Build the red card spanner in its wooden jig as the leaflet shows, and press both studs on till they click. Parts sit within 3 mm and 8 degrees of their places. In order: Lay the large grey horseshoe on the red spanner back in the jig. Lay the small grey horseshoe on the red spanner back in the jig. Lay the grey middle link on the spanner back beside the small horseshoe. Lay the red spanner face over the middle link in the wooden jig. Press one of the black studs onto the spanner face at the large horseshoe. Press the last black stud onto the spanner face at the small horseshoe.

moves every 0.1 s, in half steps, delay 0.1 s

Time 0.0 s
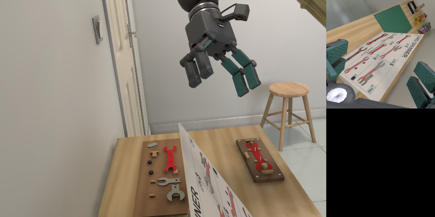C523 R524547381512567426423459451112e588492519

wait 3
Re498496501
hold
Re496490501
R501502498e494488502
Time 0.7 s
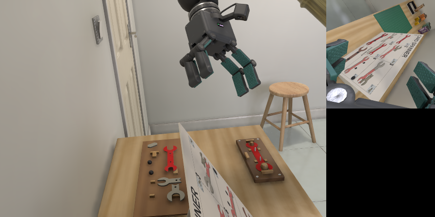C523 R524547381512567426423459451112e587491519

Re492484502
Re492484502
Re492482502
Re492482502
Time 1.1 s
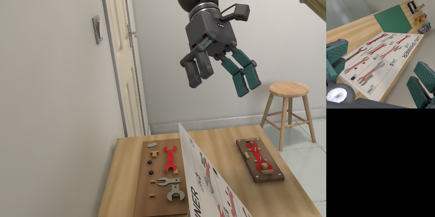C523 R525547381512567426423459451112e586488520

R500500500e492480502
Re490478501
Re490476501
R500502500e488476502
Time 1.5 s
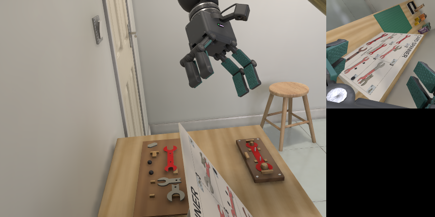C523 R524547381512566426423459451112e584484520

Re486474502
Re486472502
Re485472500
Re485472500
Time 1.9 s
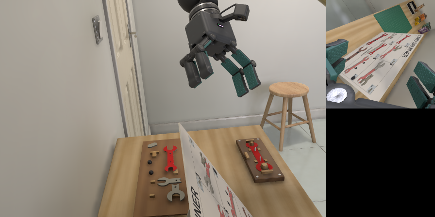C523 R524547381512566426423459451112e581478520

Re485472500
Re485472500
Re485472498
R502500499e485472498
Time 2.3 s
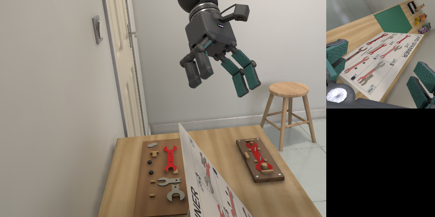C523 R524547381512567426423459451112e578473520

Re485474498
Re485474498
Re485476498
Re485476498
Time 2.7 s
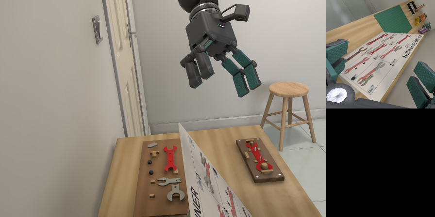C523 R524547381512566426423459451112e575467520

Re485476498
Re485476498
Re485476498
Re485478498
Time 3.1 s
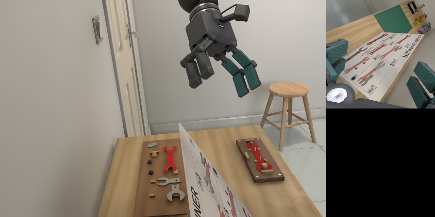C523 R524547381512567426423459451112e571462520

Re485478498
Re485478498
Re485478498
Re485480498
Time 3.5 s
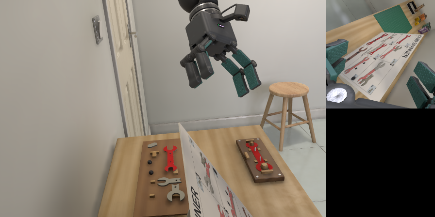C523 R524547381512566426423459451112e568457519

R502498499e485480498
Re484480496
Re484480496
Re486482496
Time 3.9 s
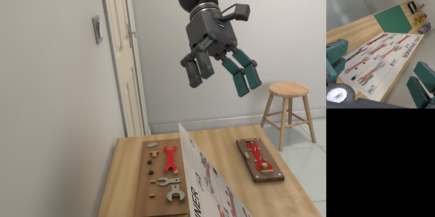C523 R525547381512566426423459451112e564453519

Re489486497
Re491488497
R500498500e491488498
Re493490498
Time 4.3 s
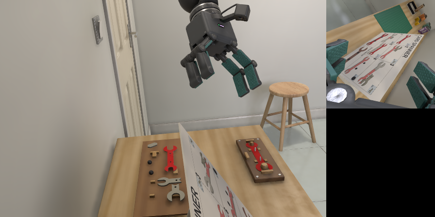C523 R524547381512567426423459451112e562450518

hold
Re496494499
hold
hold
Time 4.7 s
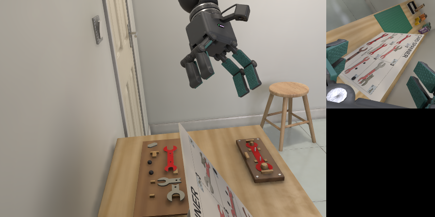C523 R524547381512567426423459451112e560449518

hold
hold
R502506506502502499460
R500516513505504496460
R499532525508508493460
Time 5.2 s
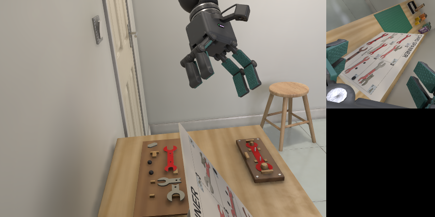C523 R524547381512567427423460451112e560448518

R497550539512514490460
R496564547515516489460
R493574554517518488466
R488580556517520487500
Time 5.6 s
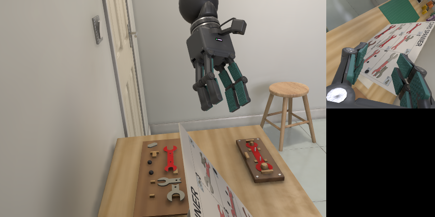C523 R524558389510572431416469455049e560446516

R481584556519522488500
R474588554519522488500e477502465
R469588549517522488500e471514465
R459590544518522490500e466518456
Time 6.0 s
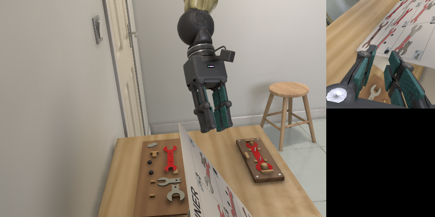C523 R520576401507579439408483466026e557446511

R451588540519522492500
R448586535519524492500
R444582529517524493500
R444576523515522493500
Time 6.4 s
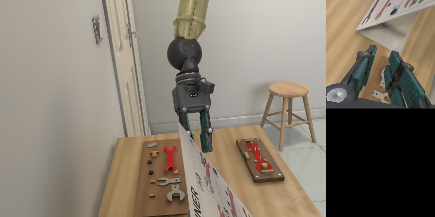C523 R510595410504586449402493481026e549451501

R448568520515520493500
R457554515513518496500
R466540510510514499500
R479526506506510500500
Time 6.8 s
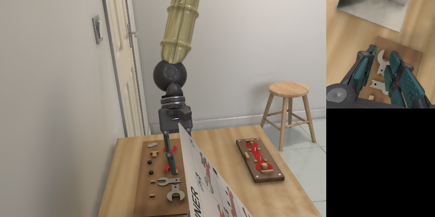C523 R499610415502590457400500495026e542458489

R487516504504506499500
R492506502
hold
R501498498501500502500
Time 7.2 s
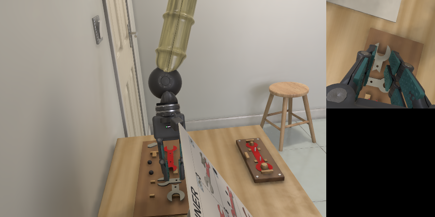C523 R495614416500592460400501500026e540460485

hold
R502500499
R500502500
R501512502
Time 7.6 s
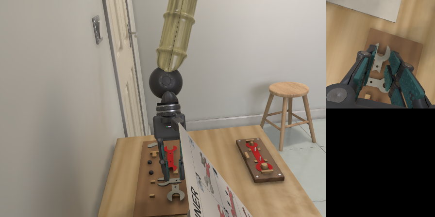C523 R495614416500592460400500500026e540460485

R499522502
R501530502
R501530502
R501522502
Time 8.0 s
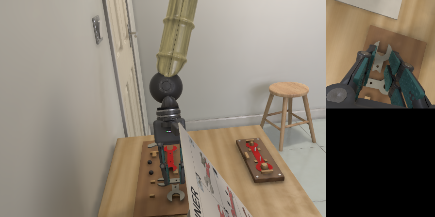C523 R495619416500592460400500500026e538463485

R500514500
R500508500
hold
hold
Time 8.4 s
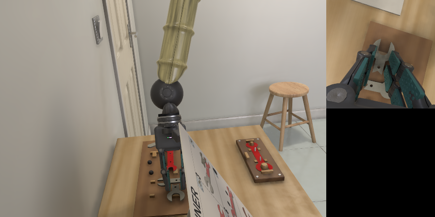C523 R495622417500592460400500500026e537467485

hold
R499498498500500500490
hold
R500500500
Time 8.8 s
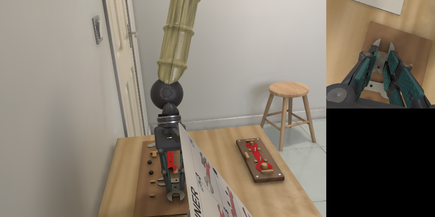C523 R495622417500592460400500500018e537467485

hold
hold
hold
R502488499
R502474499
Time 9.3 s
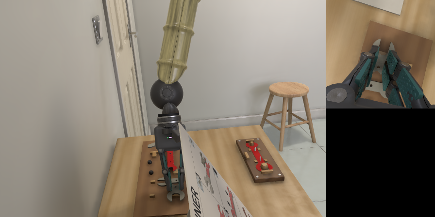C523 R495622417500592460400500500018e537467485

R511462503e514468512
R526462509
R547470517
R571484527500498500500
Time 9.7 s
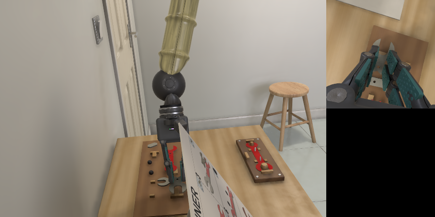C523 R498616418499592460400500501018e540460487

R590494533
R601498536499498498500
R605500537
R606502539500498500500
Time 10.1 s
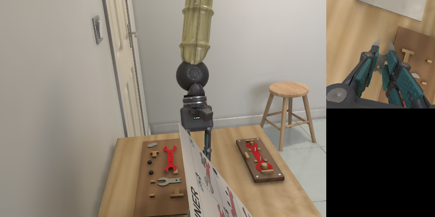C523 R516613424500592460400499500018e545454494

R605502537500498500500
R603502538
R598504535501498498500
R589504532
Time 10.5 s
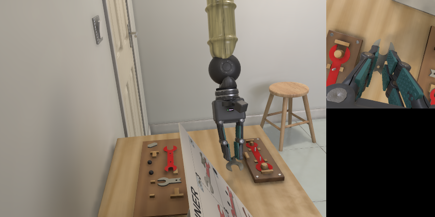C523 R539614433500591459400499499018e550451503

R573504526
R556502521500498500500
R538502514
R523502508
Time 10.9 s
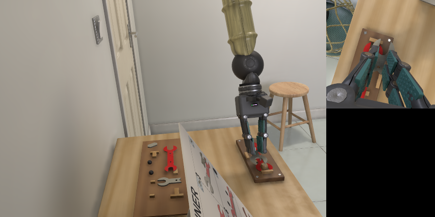C523 R555615439500591460400499498018e553451508

hold
hold
R500498500
hold
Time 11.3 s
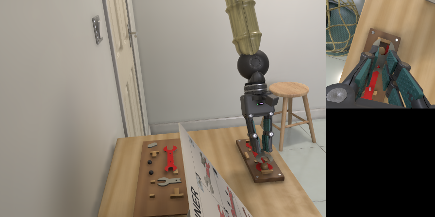C523 R558615440500591460400499497018e553452510

hold
hold
R501502498
R501506498
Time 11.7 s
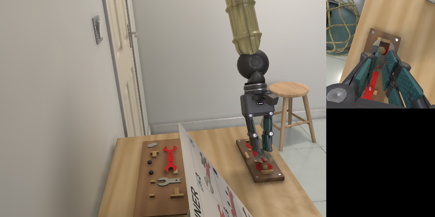C523 R558615440501592460400499497018e553452510

R500510500
R500510500
R502510499
R502508499499500498500
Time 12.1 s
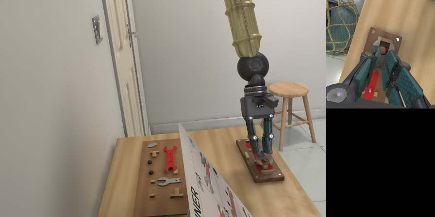C523 R558617440501591460400499497018e552453510

R500510500
R500510500
R500510500
R500508500
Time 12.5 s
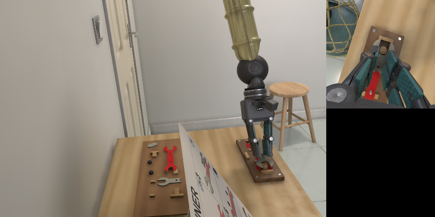C523 R558619440501591459400500497018e551456510

R499508498
R499508498
R500508500
R502508499e493506492
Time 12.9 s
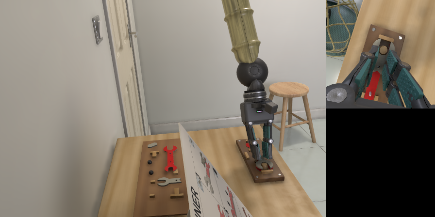C523 R558621440501591459400500497018e550458510

R501506498e493504490
Re496502495
hold
hold
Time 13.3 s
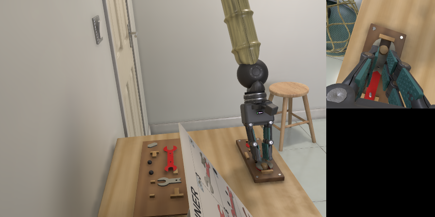C523 R558622440501591460400500497018e549458509

R499502498500500500507
hold
hold
hold
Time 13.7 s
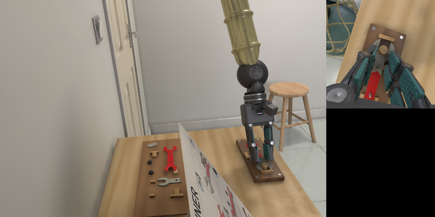C523 R558622440501592460400500497025e549459508

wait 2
R502482499
R500464500
R491450497500506500500
R477448494500516500500
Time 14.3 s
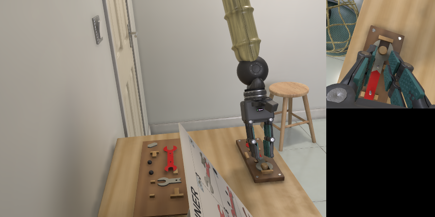C523 R558618440501591460400500497025e551455509

R457462490500530500500
R439480485500542500500
R421494482500554500500
R411498481500562500500
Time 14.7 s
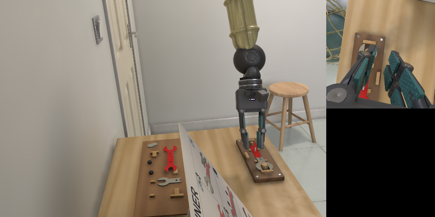C523 R549610438493591460402500518025e554447507

R407502482502564499500
R409502482502564501500
R409506482501566502500e474506441
R409510484501566502500e472510435
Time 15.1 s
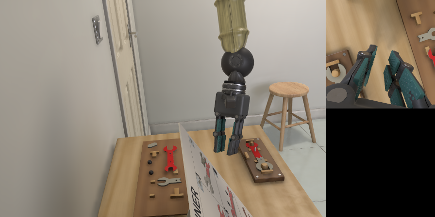C523 R530610434476592468420501561025e550447499

R410516485501566502500e469512432
R412516487501564502500
R419516487500560500500
R428518489502556499500
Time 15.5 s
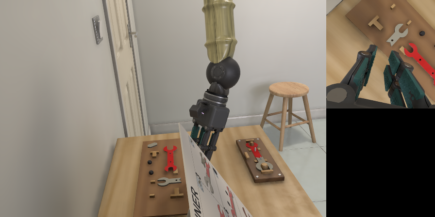C523 R510613431464592483458501591025e544449484

R440516489502546501500
R455512491501536502500e486510440
R470508497501524502500e492508459
R483506499501514502500
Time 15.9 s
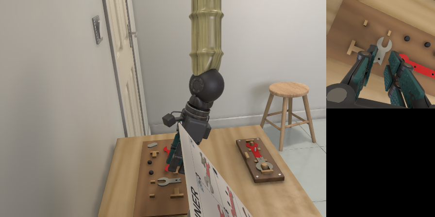C523 R497617428461592497492500600025e540451469

R493504498500506500500
hold
R500500500
hold
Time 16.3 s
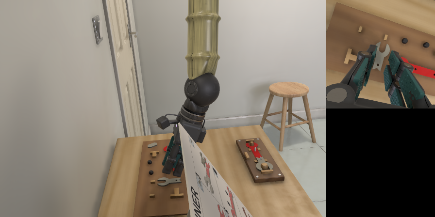C523 R495617428460592499499500600025e539452465

R500502500
R498510501
R498520499
R498526499
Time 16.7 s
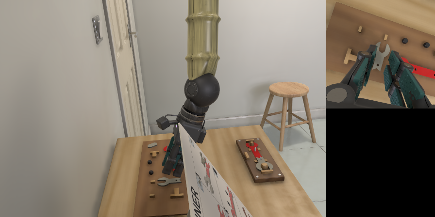C523 R495618428460592499499500600025e539453466

R498526501
R500520500
R500514500
R500506500
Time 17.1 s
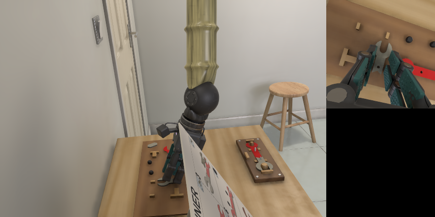C523 R494624428461592499499500600025e537459467

hold
hold
R500500500500500500491
hold
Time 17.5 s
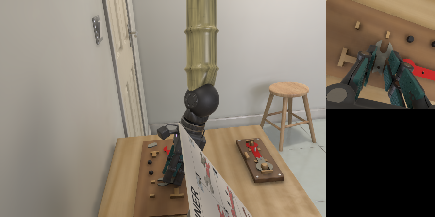C523 R494625428460592499499500600025e536460467

hold
hold
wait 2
R500486500
R502470499500502500500
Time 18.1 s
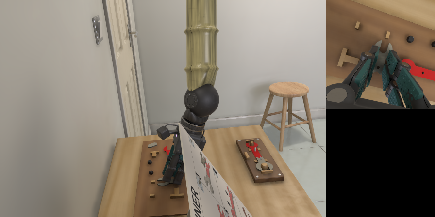C523 R494624428460592499499500600018e536460467

R509456503500508500500e516456485
R521454508502514499500
R539466519502528499500
R559484528500542500500
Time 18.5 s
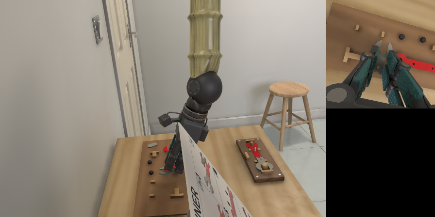C523 R497616430460592503507500600018e539451465

R574494538500554500500e504500528
R584500542500560500500e502502520
R587500540502564499500e501508523
R591502539502564499500e498512528
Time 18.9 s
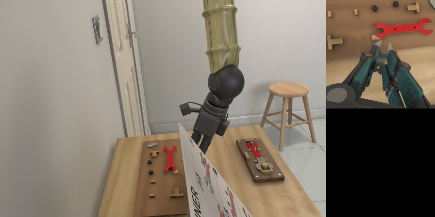C523 R514614438465592518546501589018e541450471

R592502541501564498500e499518538
R587504540499562498500e500538575
R568504530500548500500e501540573
R548504521502534499500e502534554
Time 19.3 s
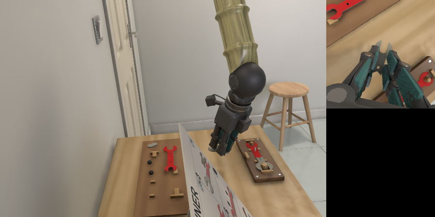C523 R533615446477592531581500559018e541454482

R537504512502526499500e502532554
R536504510499524498500e506544567
R535504512499524498500e515572604
R534504515500522500500e525600632
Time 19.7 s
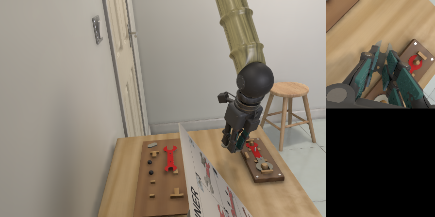C523 R541615449484592535591500542018e542462495

R531504514500520500500e536618631
R530504510500520500500e544626625
R530504508500520500500e552632616
R528502510500518500500
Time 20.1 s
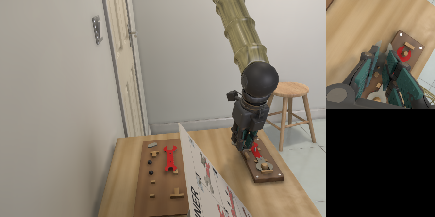C523 R548616452490592537596499527018e549486522

R526504511501518502500
R523502506501516502500e580662591
R524504510500516500500e582654578
R524504511500516500500e573626553
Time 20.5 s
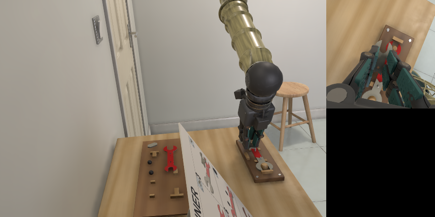C523 R553616454495592538599499514018e561513540

R521502508501514502500e568610538
R518502505501512502500e560594526
R514502506501510502500e544568516
Re523536506
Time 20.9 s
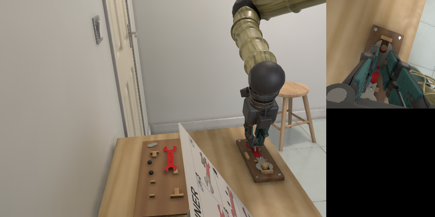C523 R558617456499592539600499504018e576536549

hold
hold
hold
hold
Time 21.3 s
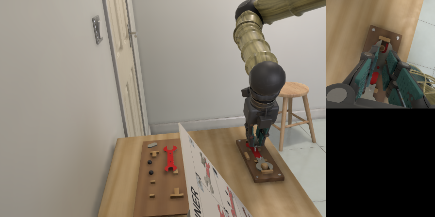C523 R558617456499592539600500502018e579541550

hold
hold
hold
hold
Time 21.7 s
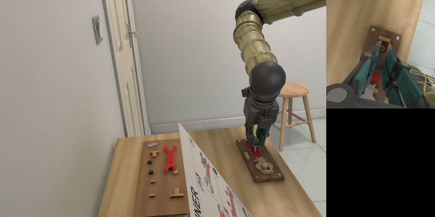C523 R558617457499592539600500502018e579541550

hold
R500502500
R499504502
R499506502
R499506502
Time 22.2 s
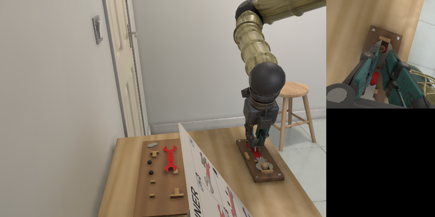C523 R558617457499592539600500503018e579541550

R499504502
hold
R500504500
R500508500
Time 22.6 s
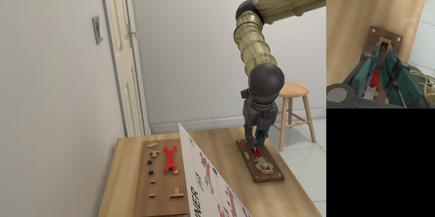C523 R558618457499592539600500503018e579541551

R500510500
R500508500
R499508498
R499508498
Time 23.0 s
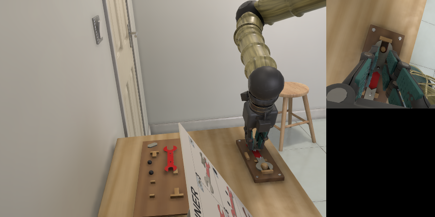C523 R558620458499592539600500502018e580542551

R500508500
R500506500
R500504500
hold
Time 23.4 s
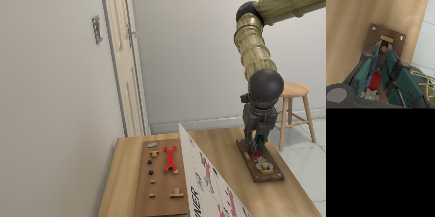C523 R558622458499592539600500502018e580542550

hold
R502500499499502498507
hold
R500500500500500500500
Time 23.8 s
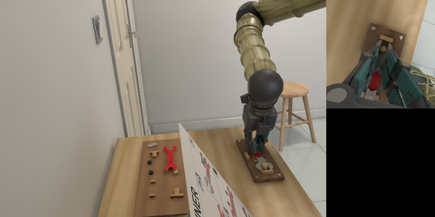C523 R558622458500592538600499502024e580542550

hold
hold
hold
R499484498
R498466499500498500500
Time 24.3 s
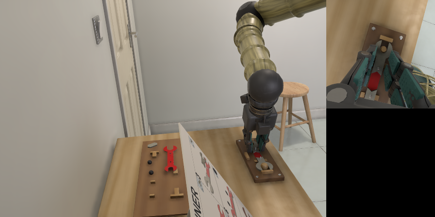C523 R558622458500592539600499502025e580542550

R490452503500492500500
R477448507500484500500
R452460514500470500500e502464514
R431480519500454500500e504464513
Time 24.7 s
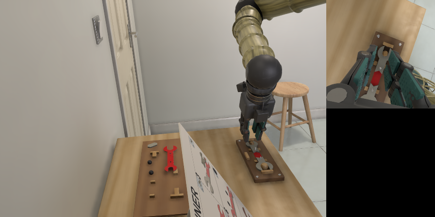C523 R554612459496592538599500511025e579537552

R413494524500442500500e510462520
R404498527498434501500
R402500528498430501500
R399500526498430501500
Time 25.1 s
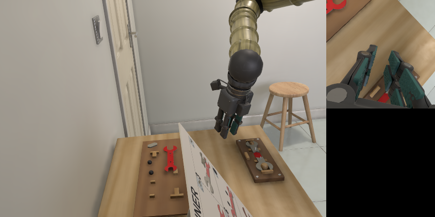C523 R535610464481593532585499553025e581528556

R399500526500430500500
R401500524499430502500e523472520
R403500523498430501500e522478518
R404502523498430501500
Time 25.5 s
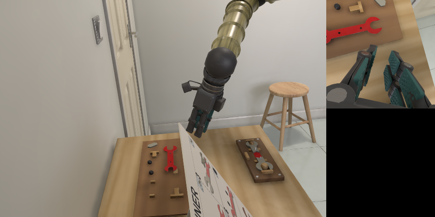C523 R513611470468593518547499588025e584520560

R404506521498430501500
R406510520498430501500
R412514520498432501500
R418516521499438502500
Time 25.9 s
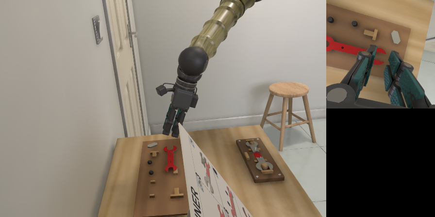C523 R493612475464593500497499600025e585515561

R430516517499446502500e487498491
R441516514498454501500e484506488
R453516510498464501500
R463512509498472501500
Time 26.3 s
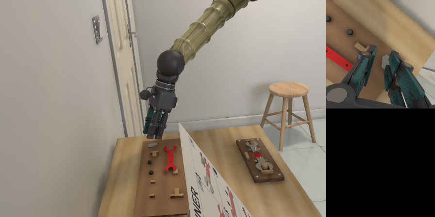C523 R479616478466593485460500592025e582514559

R476508505500480500500
R488506502500488500500
R496502499
hold
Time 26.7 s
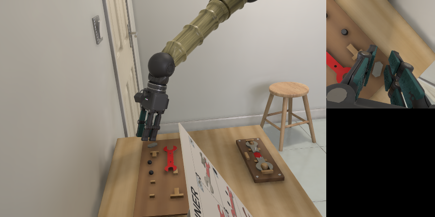C523 R474618479469593481449500586025e580515557

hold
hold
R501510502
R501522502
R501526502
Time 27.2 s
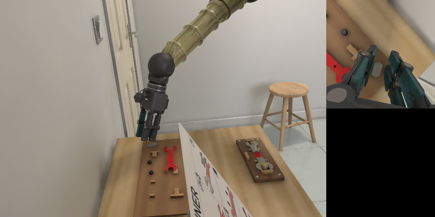C523 R474618480468593481449500586025e579515557

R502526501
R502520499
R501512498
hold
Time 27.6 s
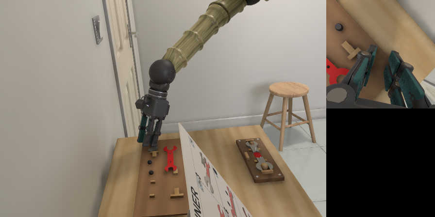C523 R474624480468593481449500586025e579517556

hold
R499490498
R501476498501500502500
R501458489499498504500
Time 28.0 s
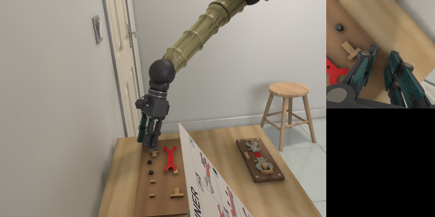C523 R474623480468593481449500586025e579517556

R504454478497496505500
R504470472496496507500
R503492468495496510500e505510503
R501506475494496508500e502516499
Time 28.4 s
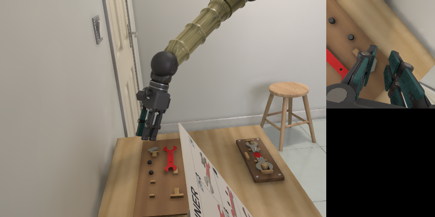C523 R475615475464591478447499585025e580514557

R501508483e499512498
hold
hold
hold
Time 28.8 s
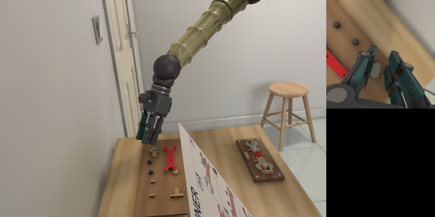C523 R475617472462589476445500584025e580516557

hold
R498510501500500500483
R499522502
R499528502
R499526502
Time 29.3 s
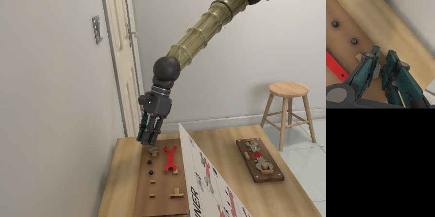C523 R475619473462589476445500584006e580517557

R499522502
R500514500
R499506498
hold
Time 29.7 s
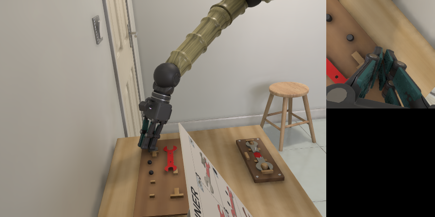C523 R474624474462589475445500584007e579519556

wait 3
R500504500
R501504502
R500504508
R498504515501500502497
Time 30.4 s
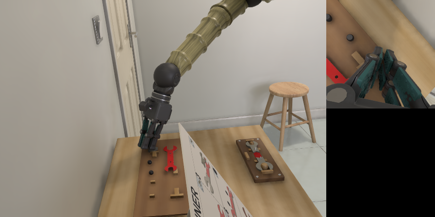C523 R474624474462589475445500584007e579519556

R498504521
R498504521500500500500
R499502519500500500508
R500504515
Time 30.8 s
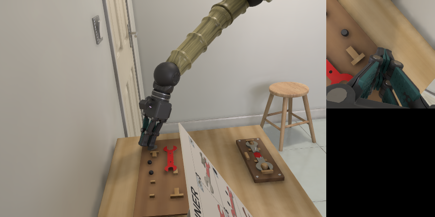C523 R474624478462589475445500584000e581519557

R500504508
hold
hold
hold
hold
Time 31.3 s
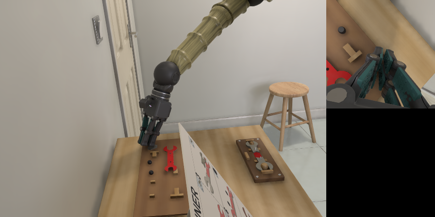C523 R474624479462589475445500584006e582519558

R500486500
R501476502
R500480500
R501492498
hold
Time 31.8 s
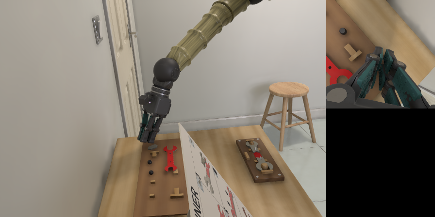C523 R474621480462589475445500584006e582517559

hold
hold
hold
hold
R501498498
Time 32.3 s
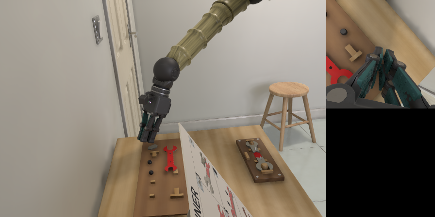C523 R474620479462589475445500584006e582517559

hold
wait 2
R501496496501500498520
R500492494505500494500
R502490493506500492500
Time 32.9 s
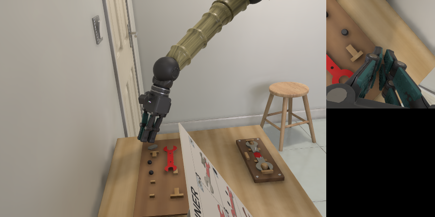C523 R474620479463590476445500584014e582517558

R504490493505500490500
R502492493506500492500
R501494496
R499498498501500498500
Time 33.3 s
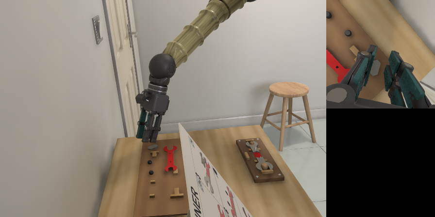C523 R474618477468593480445500584026e579514556

R500498500
hold
hold
R503510495
R502522491
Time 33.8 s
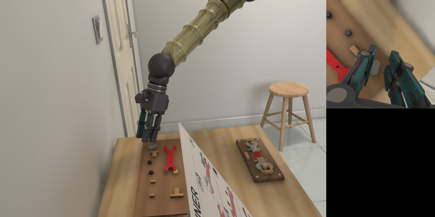C523 R474618478469593480445500584026e579514556

R500528492
R499526496
R502520499
R502512499
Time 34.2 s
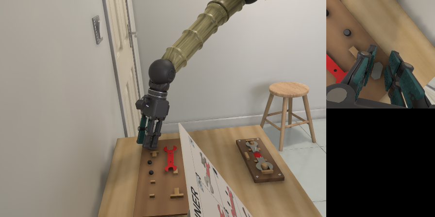C523 R474623476469593480445500584026e577516555

hold
R499502498
hold
hold
R499500498500500500490
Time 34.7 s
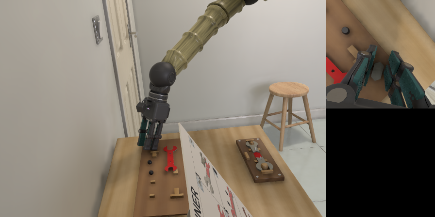C523 R475625476469593480445500584026e577517554

hold
hold
R502500499
hold
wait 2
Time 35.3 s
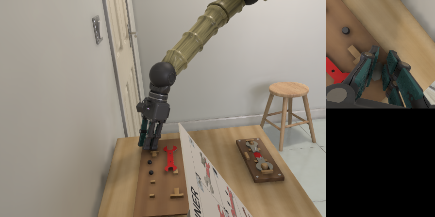C523 R475625476469593480445500584018e577517554

R500488500
R501472498
R511458495500498500500
R524454491500492500500e520482517
R546464480499484502500e533490526
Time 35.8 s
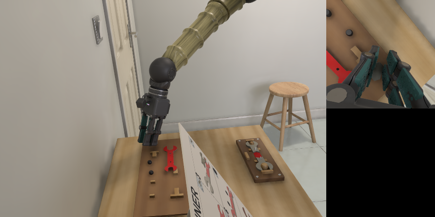C523 R476620476469593480445500584018e578514556

R567482471499476502500e538494528
R586494468497468503500e540496528
R599498462496464501500e545498530
R604500458496464501500e544502528
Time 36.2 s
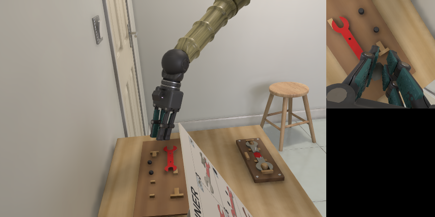C523 R489615471471592474432499573018e585512561

R605500460494464502500
R603500460494464502500
R603502460494462502500
R603502460494462502500e534508517
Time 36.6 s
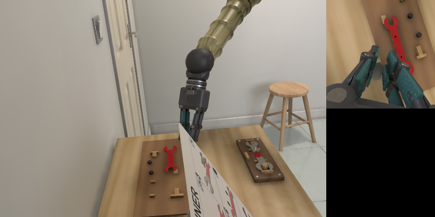C523 R511614462477590464415499553018e594512567

R605504460494462502500
R605506462496464499500
R602504463496464499500
R596504465494466500500
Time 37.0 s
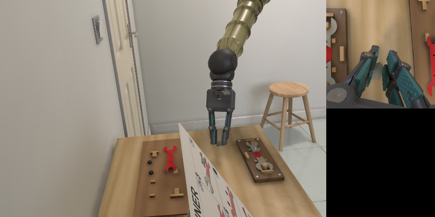C523 R534615454487589456404499528018e601513570

R589506469494468500500e516510506
R572506474496474499500e512512505
R555506481498480499500
R538504486498486499500
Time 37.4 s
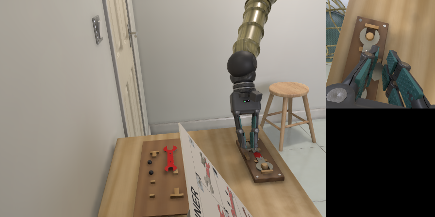C523 R552616448497587451400499505018e605515572

R522502491499492498500
R511502495500496500500
R503500497500498500500
hold
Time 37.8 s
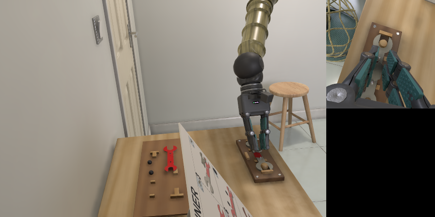C523 R558617446500587450400499498018e605515572

hold
hold
R500502500
R499506498
R501510498
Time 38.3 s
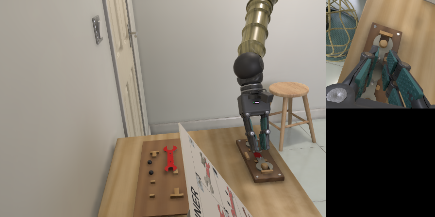C523 R558617446501587450400500498018e605515572

R501512498
R501510498
R502510499
R500508500
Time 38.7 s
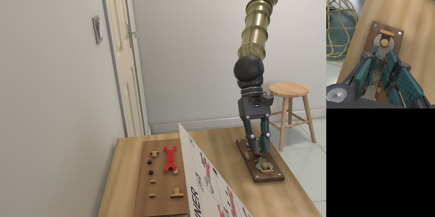C523 R558619445501587450400500498018e604516571

R499504502
R501504502504500501500
R501506498513500500500
R500506494519500501500
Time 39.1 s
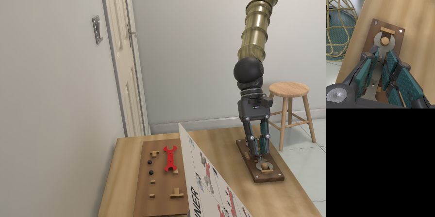C523 R558621446501587451400499498018e603517571

R500506494519500501500
R501504496513500500500
R501502498506500500500
hold
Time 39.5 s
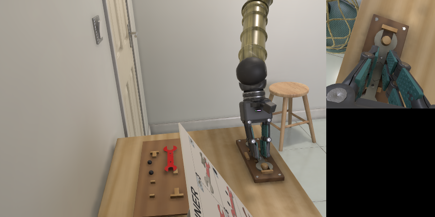C523 R558622445500592462400499498018e597516568

hold
R499500498
R499500498500500500508
hold
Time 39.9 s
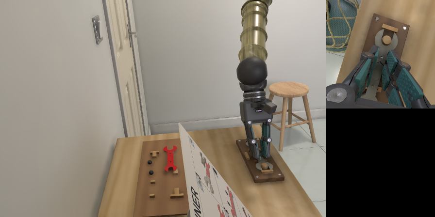C523 R558622445500593463400499498018e596516567

hold
hold
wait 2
R500484500
R498466501e511486507
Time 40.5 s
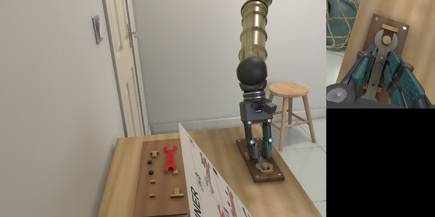C523 R558622445501593463400500498026e596516567

R490450501e513482509
R476448503
R448460507498500499500
R426480510496500499500
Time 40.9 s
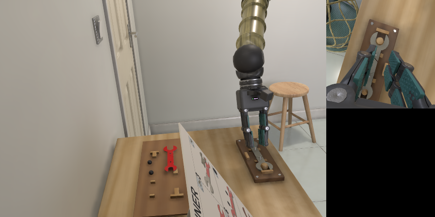C523 R554612445500593463400499498026e598512569

R404494514496502499500
R394500515e468502483
R389502515496502501500e465504479
R390508517496502501500e461504476
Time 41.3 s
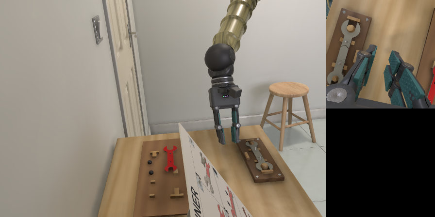C523 R533610449501592460400500498026e592510566

R390512517496502501500e458508473
R392516516496502501500e460518472
R398516516
R408516515498502501500
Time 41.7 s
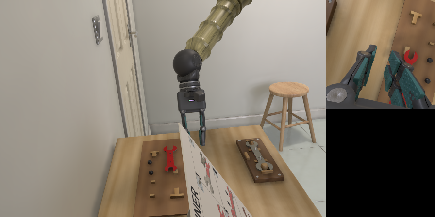C523 R510613452501590457400500499026e584512560

R424516512498502501500
R442514509
R462510505499502502500
R476506503
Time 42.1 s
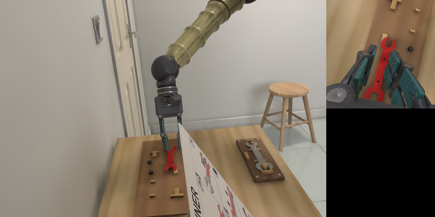C523 R494616455500590456400501500026e576515554

hold
hold
hold
hold
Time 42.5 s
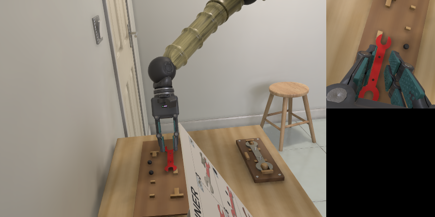C523 R492617455500589455400500501026e575516553

R501510502
R500522506
R502526506
R501524502
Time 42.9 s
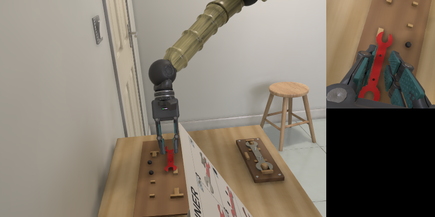C523 R492620456500589455400500501026e575517553

R500520500
R500514500
R500506500
hold
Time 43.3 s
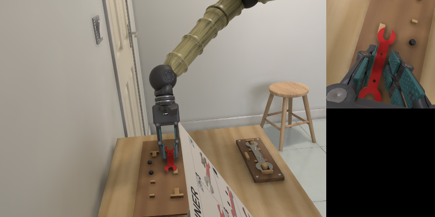C523 R492624457500589455400500501026e575519552

hold
R501498498500500500490
hold
hold
R500500500
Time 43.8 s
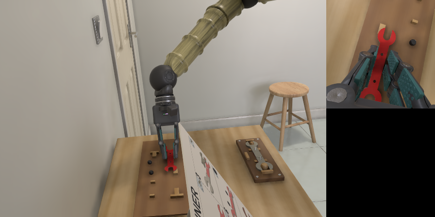C523 R493624456500589455400500501018e575519552

hold
hold
R499486498
R500472500
R506460498500508500500
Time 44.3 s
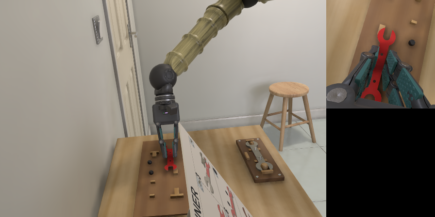C523 R492622456499589455400500501018e575519553

R511456497500518500500
R521466494500532500500
R529482493502546499500e528478523
R533494492502552499500
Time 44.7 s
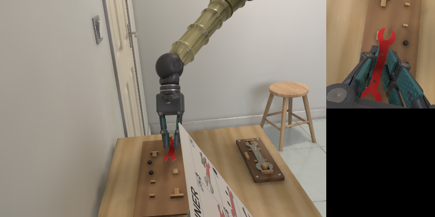C523 R496614456491589456402500519018e578513556

R533498492500554500500e527496519
R533500492499554498500e527504519
R534500496501554498500e521506515
R534500496502554499500e518512511
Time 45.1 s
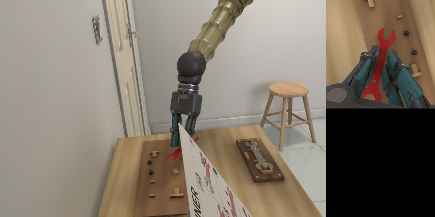C523 R503614455476590463417500556018e584512560

R536500493500556500500e517522509
R538500495499560498500e514528506
R541500496501564498500e509536502
R545500497502568499500
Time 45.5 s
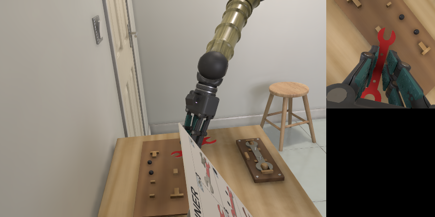C523 R511614454464590477448500585018e588516563

R549500496502572499500
R551500495500574500500
R551500497499574498500
R554502498501572498500e475544474
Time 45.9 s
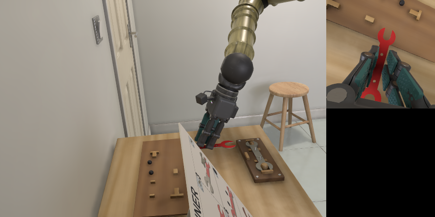C523 R521614453457590499498501600018e587524561

R555502496501572498500e472546469
R557504495501574498500e469546466
R557502495501574498500e471546467
R559504495501572498500
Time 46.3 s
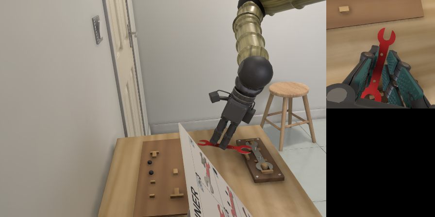C523 R533614453463591520550501586018e582533555

R561506496501572498500
R561510494501574496500
R560510492499572496500
R558508491499566498500
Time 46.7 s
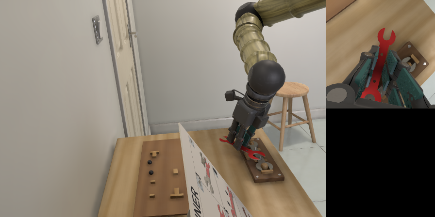C523 R546615452480591535588501548018e578543549

R550508493501558498500e505548482
R542508494501548498500
R532506495499536498500
R520504496500524500500
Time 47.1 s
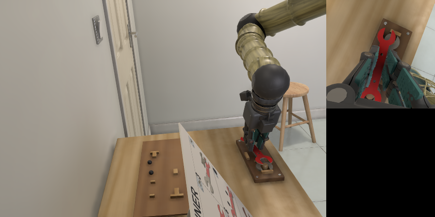C523 R556617450496592540599500510018e579552545

R511502497500514500500
hold
hold
hold
hold
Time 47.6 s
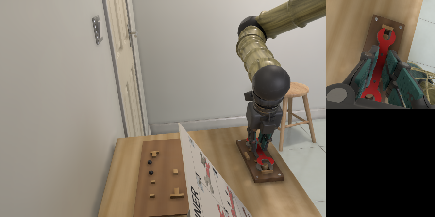C523 R558617450499592540600500501018e580555545

R500500500
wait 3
R500502500
R499504502
R499506502
R499506502
R500508500
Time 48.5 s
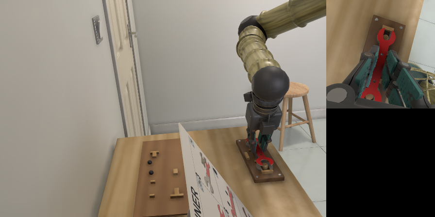C523 R558618451499592540600500501018e580555545

R499510498
R499510498
R500508500
R500506500
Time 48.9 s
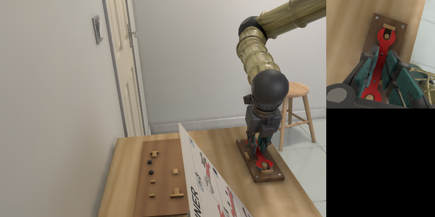C523 R558620451499592540600500501018e581555545

R500506500
hold
hold
hold
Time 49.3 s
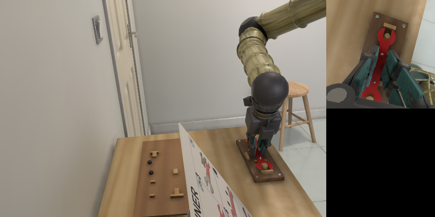C523 R558621451499592540600500501018e581556545

hold
R500502500
hold
hold
hold
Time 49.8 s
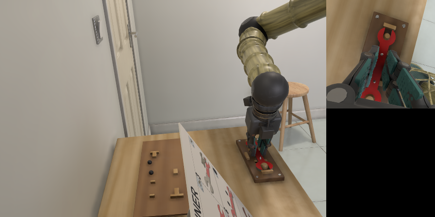C523 R558621451499592540600500501018e581556545

R500500500
hold
hold
hold
R500500500500500500508
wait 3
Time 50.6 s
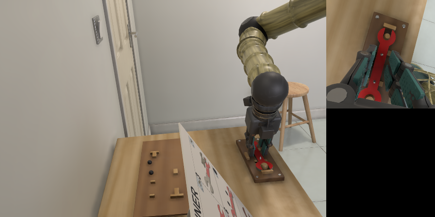C523 R558621451499592540600500501026e581556545

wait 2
R499486498500500500495
R499474498
R491460498502498499500
R480456498502492499500
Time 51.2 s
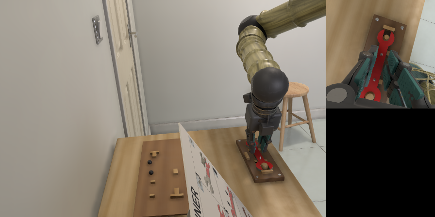C523 R558618451499592540600500502021e580554545

R461466495500484500500
R442484495500478500500
R427494495500470500500e478478490
R419498493500466500500e478478490
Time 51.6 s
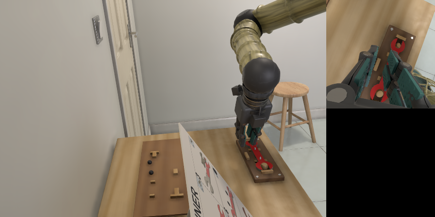C523 R548612450494592540599500515021e576549544

R415500490500464500500e476476489
R414500491500464500500e476474489
R414500491500464500500e478474490
R414500491501464502500e481478491
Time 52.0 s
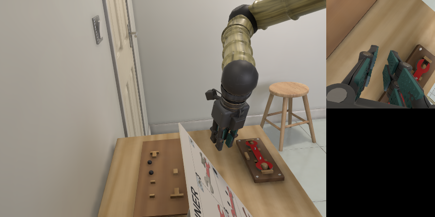C523 R529612448485592537592499540021e571544542

R415500490499464502500
R415500488499464502500
R415500488499464502500
R417502489500464500500
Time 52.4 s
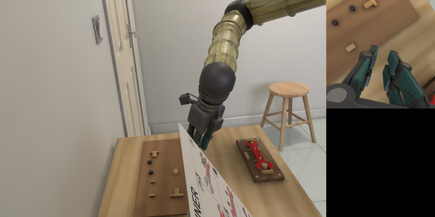C523 R511612446475591532578499563021e566539539

R417504489500464500500
R417506488499464502500e486490488
R421510488499466502500e488494489
R428512490499470502500e488496487
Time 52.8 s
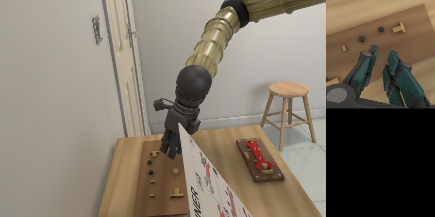C523 R493613444468591524559499581021e562535536

R436512490499472502500e488494487
R445512492498476501500e490498488
R456512492498480501500
R467510495501486502500
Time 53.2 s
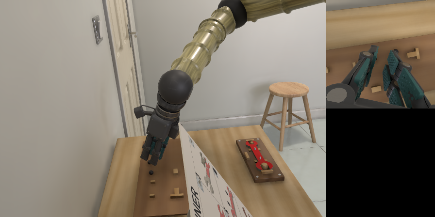C523 R479616442464591517542499591021e559534533

R478508496501490502500
R488504495498494501500
R495502497
hold
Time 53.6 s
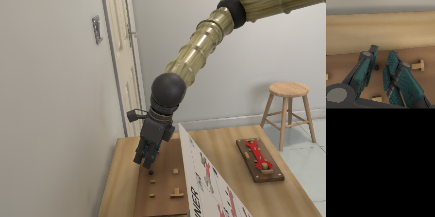C523 R475617442462591515536500593021e558534532

hold
R500510500
R498522501
R498528501
R498524499
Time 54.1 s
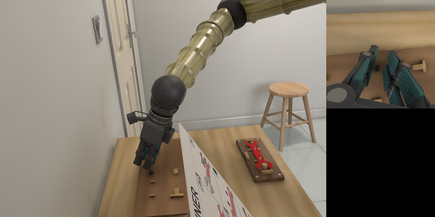C523 R475620442462591515536500593021e558535531

R500520500
R502514499
hold
R500502500
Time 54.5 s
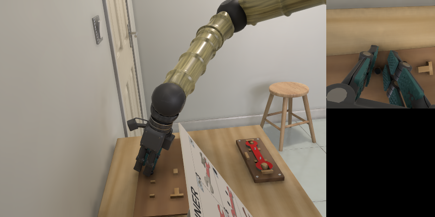C523 R474624442462591515536500593021e558537530

R500500500
hold
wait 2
R500500500500498500479
hold
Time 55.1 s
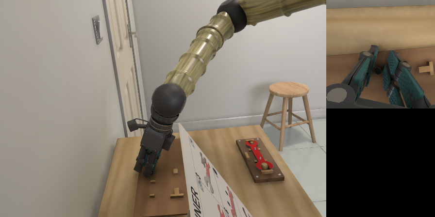C523 R474624442462591515536500593021e558537530

hold
hold
hold
hold
R500486500
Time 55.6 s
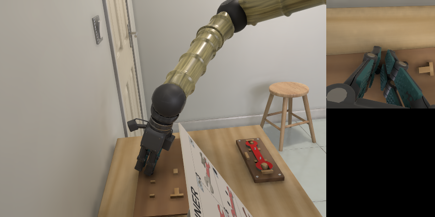C523 R474624442462591514535500594011e558537531

R502472499
R512460498e503486510
R525456499e509486516
R546466499e515488523
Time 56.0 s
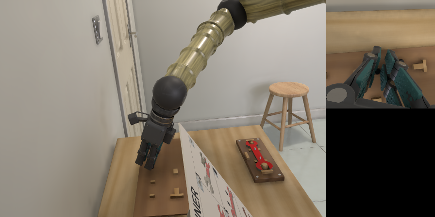C523 R476618442462591514535500594011e559535532

R566482499e521494527
R585496499e526502530
R596498498502498499500e528502531
R602500498e530506531
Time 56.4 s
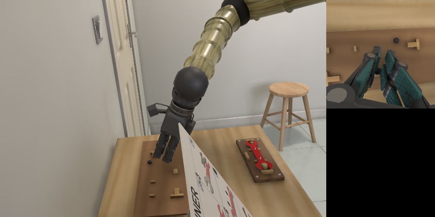C523 R492615442461591514535500594011e563533538

R604500498e530506529
R602502498499500498500e529506527
R602502498e528510525
R602504498499498498500e530514522
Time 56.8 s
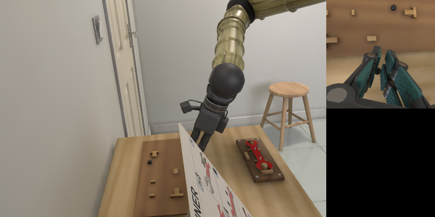C523 R514614441461591514534500594011e570534544

R602506498e527514519
R602506498e526516517
R600506499502498499500e522518512
R594506499e520518511
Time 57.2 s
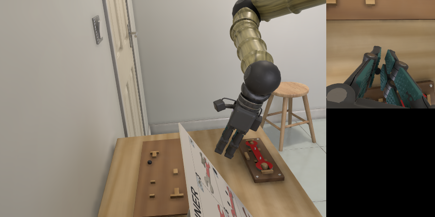C523 R536615441461591513533500594011e576537549

R587506497e517520507
R570506498e514518506
R554504498
R537504499
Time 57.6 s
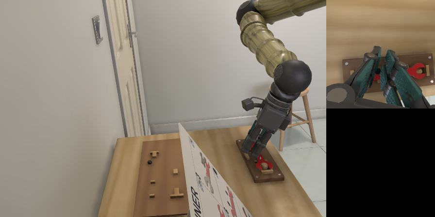C523 R553617441461591513532500595011e580541551

R523504499
hold
hold
hold
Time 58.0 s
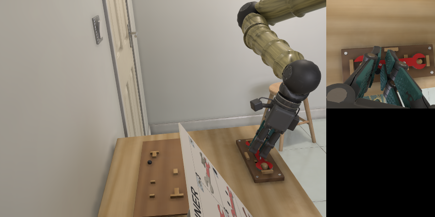C523 R557617441461591514532500595011e581543551

hold
hold
R494500506
R486504510
R488506510
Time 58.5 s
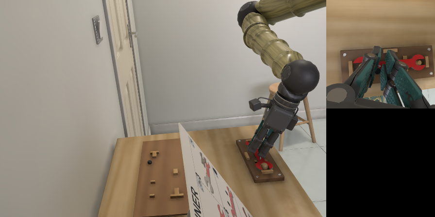C523 R556617442461591514533500595011e581542551

R494508506
R496508501
R498508499
R500508500
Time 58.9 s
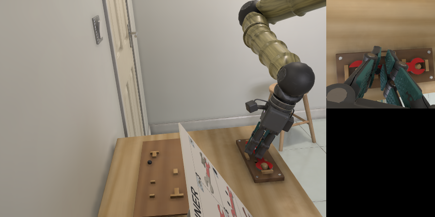C523 R554619443461591514532500595011e582542552

R500506500
R502504499
hold
hold
R499510498
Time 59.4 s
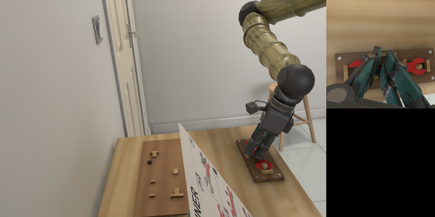C523 R555620443461591514532500595011e583542552

R498516501
R498524501
R496532501
R496538501
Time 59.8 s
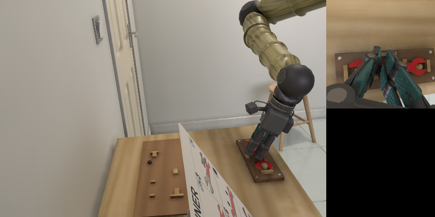C523 R554620443461591514532500595011e583542552

R496540501
R494540502
hold
R496530501
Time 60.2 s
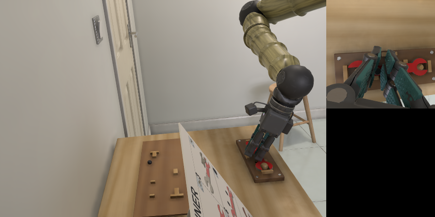C523 R554621443462591513532500595011e582542552

R498518501499500502500
R500510500
R500502500
R500500500e504506499
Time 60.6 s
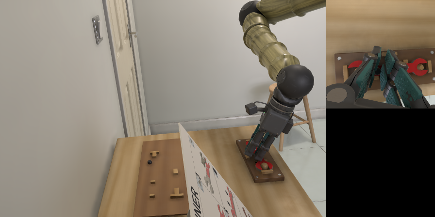C523 R554621443461591513532500595011e583542553

hold
hold
R502500499500500500510
hold
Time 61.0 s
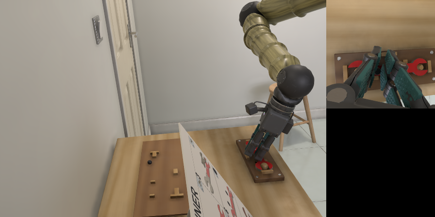C523 R554621443461591513532500595011e583543553

hold
R499502498500500500497
hold
hold
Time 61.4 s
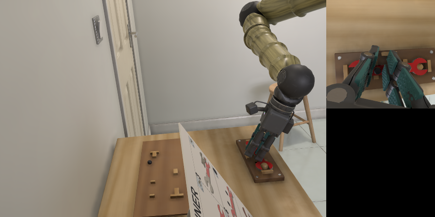C523 R555621443461591513532500595018e583543553

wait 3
R500492500500500500503
R498480501
R488470502
R473468502500498500500
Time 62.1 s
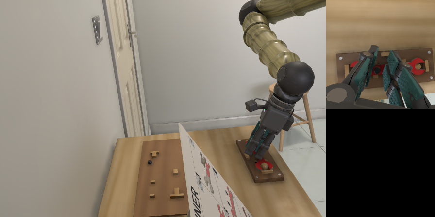C523 R554618443461591513532500595021e583542553

R450476507500494500500
R428488509500490500500
R408496513500490500500e495474504
R398500514500488500500e494478502
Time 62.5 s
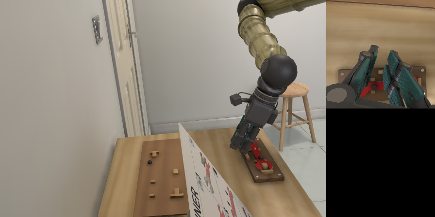C523 R542614445461591511527500596021e582535554

R394500515500488500500e492478500
R391498514501488502500e486480494
R391500514501488502500
R391502514500488500500
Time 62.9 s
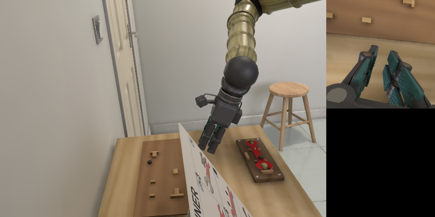C523 R519614448460591508519500598021e579531554

R391502514500488500500
R393506513499488502500e478492484
R400506514499488502500e480498483
R408508513500488500500e478496482
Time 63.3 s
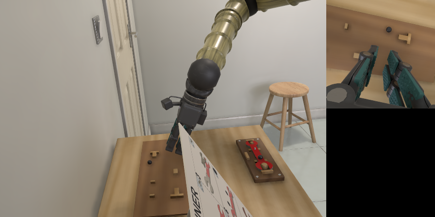C523 R495614451459591504510500599021e574527550

R418508512500490500500e477496480
R430510509501492502500e480500481
R445508506501494502500e482502482
R459506504501494502500
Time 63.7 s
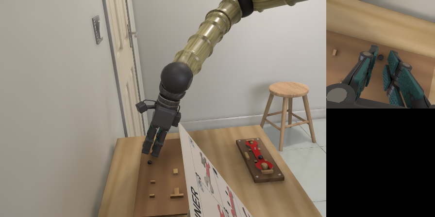C523 R478616454459591501503500600021e569526546

R472502504
R484502501
R494502500
R498500499500500500500
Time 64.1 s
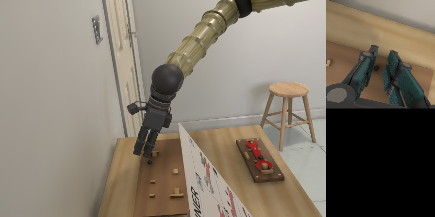C523 R473617455459591501501500600021e567526544

R500500500
hold
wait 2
R501510498
R501522498
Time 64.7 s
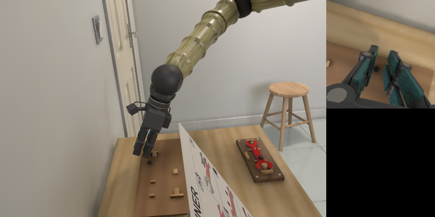C523 R472617455459591500501500600021e567526544

R502526499
R502526499
R502520499
R500514500
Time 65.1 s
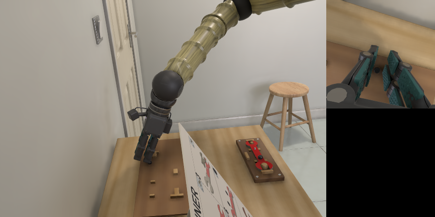C523 R473622455459591500501500600021e566529543

hold
hold
hold
hold
R502500499500500500478
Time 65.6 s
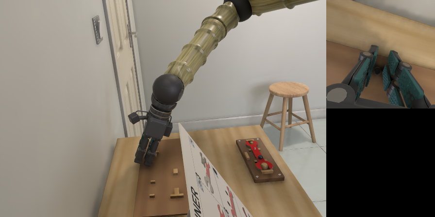C523 R473624455459591501501500600021e566530542

hold
hold
hold
hold
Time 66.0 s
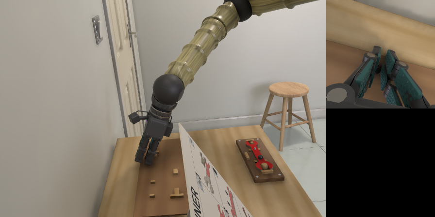C523 R473624455459591500501500600012e566530542

hold
R499486498
R502472499
R510460499500498500500
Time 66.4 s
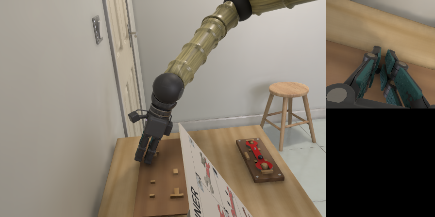C523 R473622455459591500501500600011e566529543

R525458499500496500500e517484520
R548468498500492500500e528490529
R570482498500490500500
R588492501500488500500
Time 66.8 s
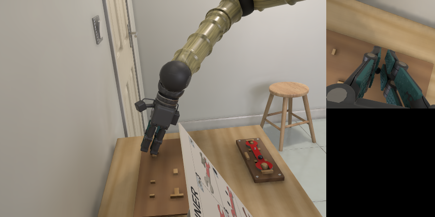C523 R480615455459591499497500600011e570526547

R600498499499486498500
R606502497499484498500e552500541
R606500497499484498500e553504538
R604502498499484498500e553500538
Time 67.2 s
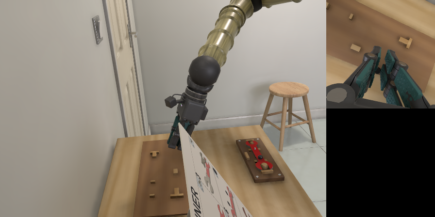C523 R502614454459591494486500599011e580524556

R604502498499486498500e553500536
R606504499500486500500
R606504499500484500500
R604504498499484498500
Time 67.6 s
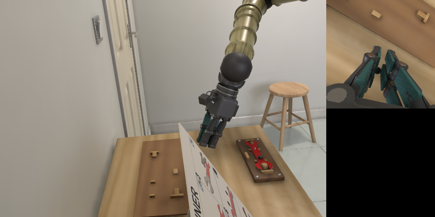C523 R525615454459591490475500597011e592525564

R602504498499486498500e554504527
R598506498499486498500e553508524
R589506498500486500500e548506521
R573506499500490500500e538504516
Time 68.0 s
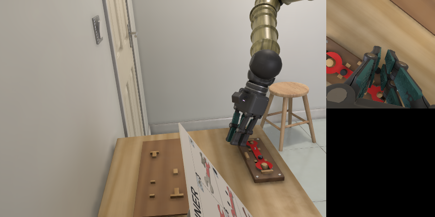C523 R546616454461591485465500594011e604525570

R556506500499492498500e531502512
R537504499501494498500e519502509
R522502497
R510502499
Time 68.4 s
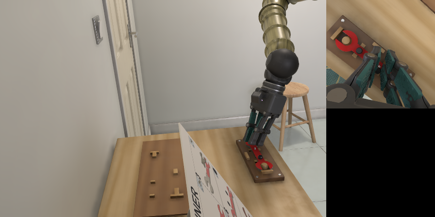C523 R557617454463591483460500591011e611526573

R502500499500500500500
hold
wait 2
R492502500
R484502501
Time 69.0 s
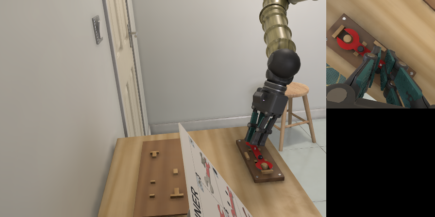C523 R558617454463591483460500591011e611526573

R483504499
R489508499
R496508499
R499508498
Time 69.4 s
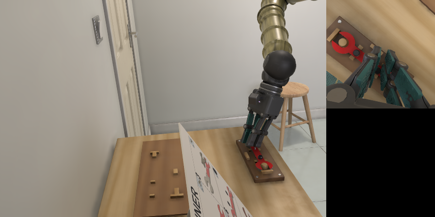C523 R555618454463591484460500592011e609526572

R499508498
R499506498
hold
hold
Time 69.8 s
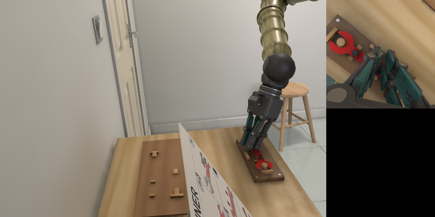C523 R554620454463591483460500591011e609527572

R500500500
hold
R500502500
R500506500
R499514498
R498522499
R498528499
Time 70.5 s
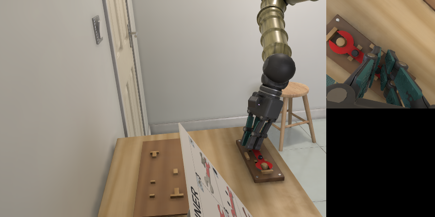C523 R555620454462591484459500591011e609527572

R495534497
R495538497
R495540497
hold
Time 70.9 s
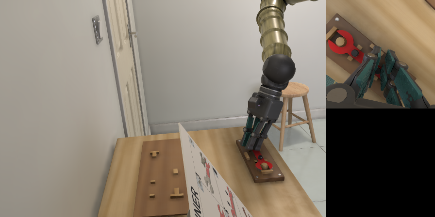C523 R554620454463592484459499591011e608527571

R498530499
R498516501
R500506500
R500498500
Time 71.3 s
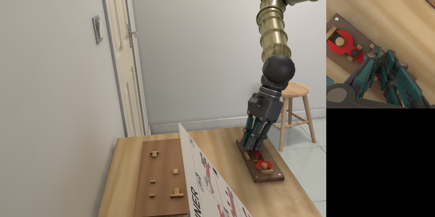C523 R554621454463591484459500591011e608527571

R502496499
hold
hold
hold
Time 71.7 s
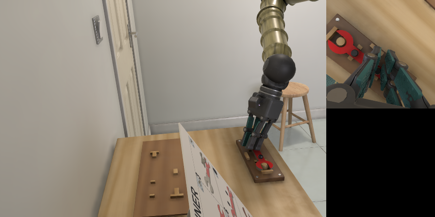C523 R555620454462591483460500591011e609527572

R500500500500500500510
hold
hold
hold
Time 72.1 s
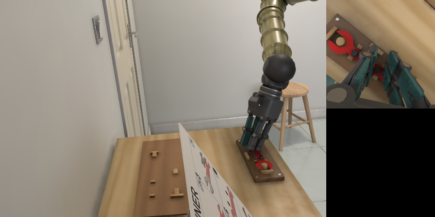C523 R555620454462591483460500592021e609527572

R499498498
R499488498
R499476498
R500470500
R500470500
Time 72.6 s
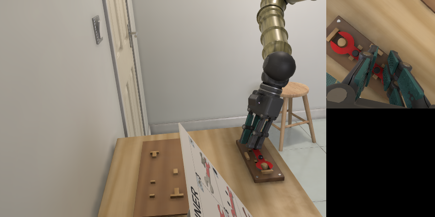C523 R555618454462591484460500592021e609525572

R499482498
hold
hold
hold
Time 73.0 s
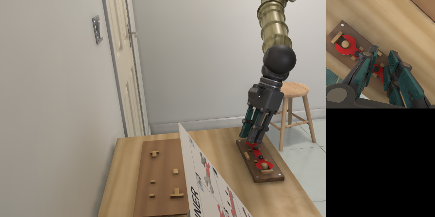C523 R555614454462591483460500592021e609523573

R500486500500500500540
R498468499500500500540e508490506
R497454497500500500540e509484508
R495450497500500500535e506480506
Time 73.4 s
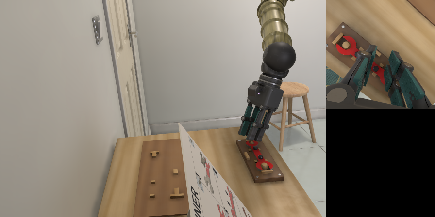C523 R554610454462591483460500592035e610522573

R495466497
R498490499
hold
hold
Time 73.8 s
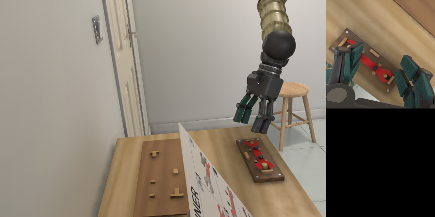C523 R554604454462591483460500592070e611520574

hold
hold
hold
hold
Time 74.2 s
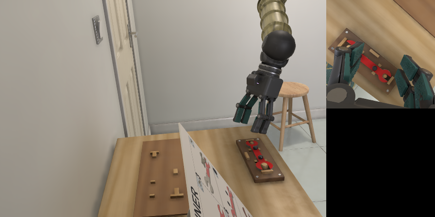C523 R553604454462591483460500592070e611520574

hold
hold
hold
hold
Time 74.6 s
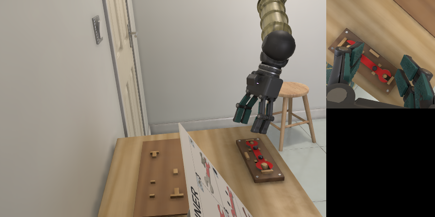C523 R553604454462591483460500592070e611520574

done
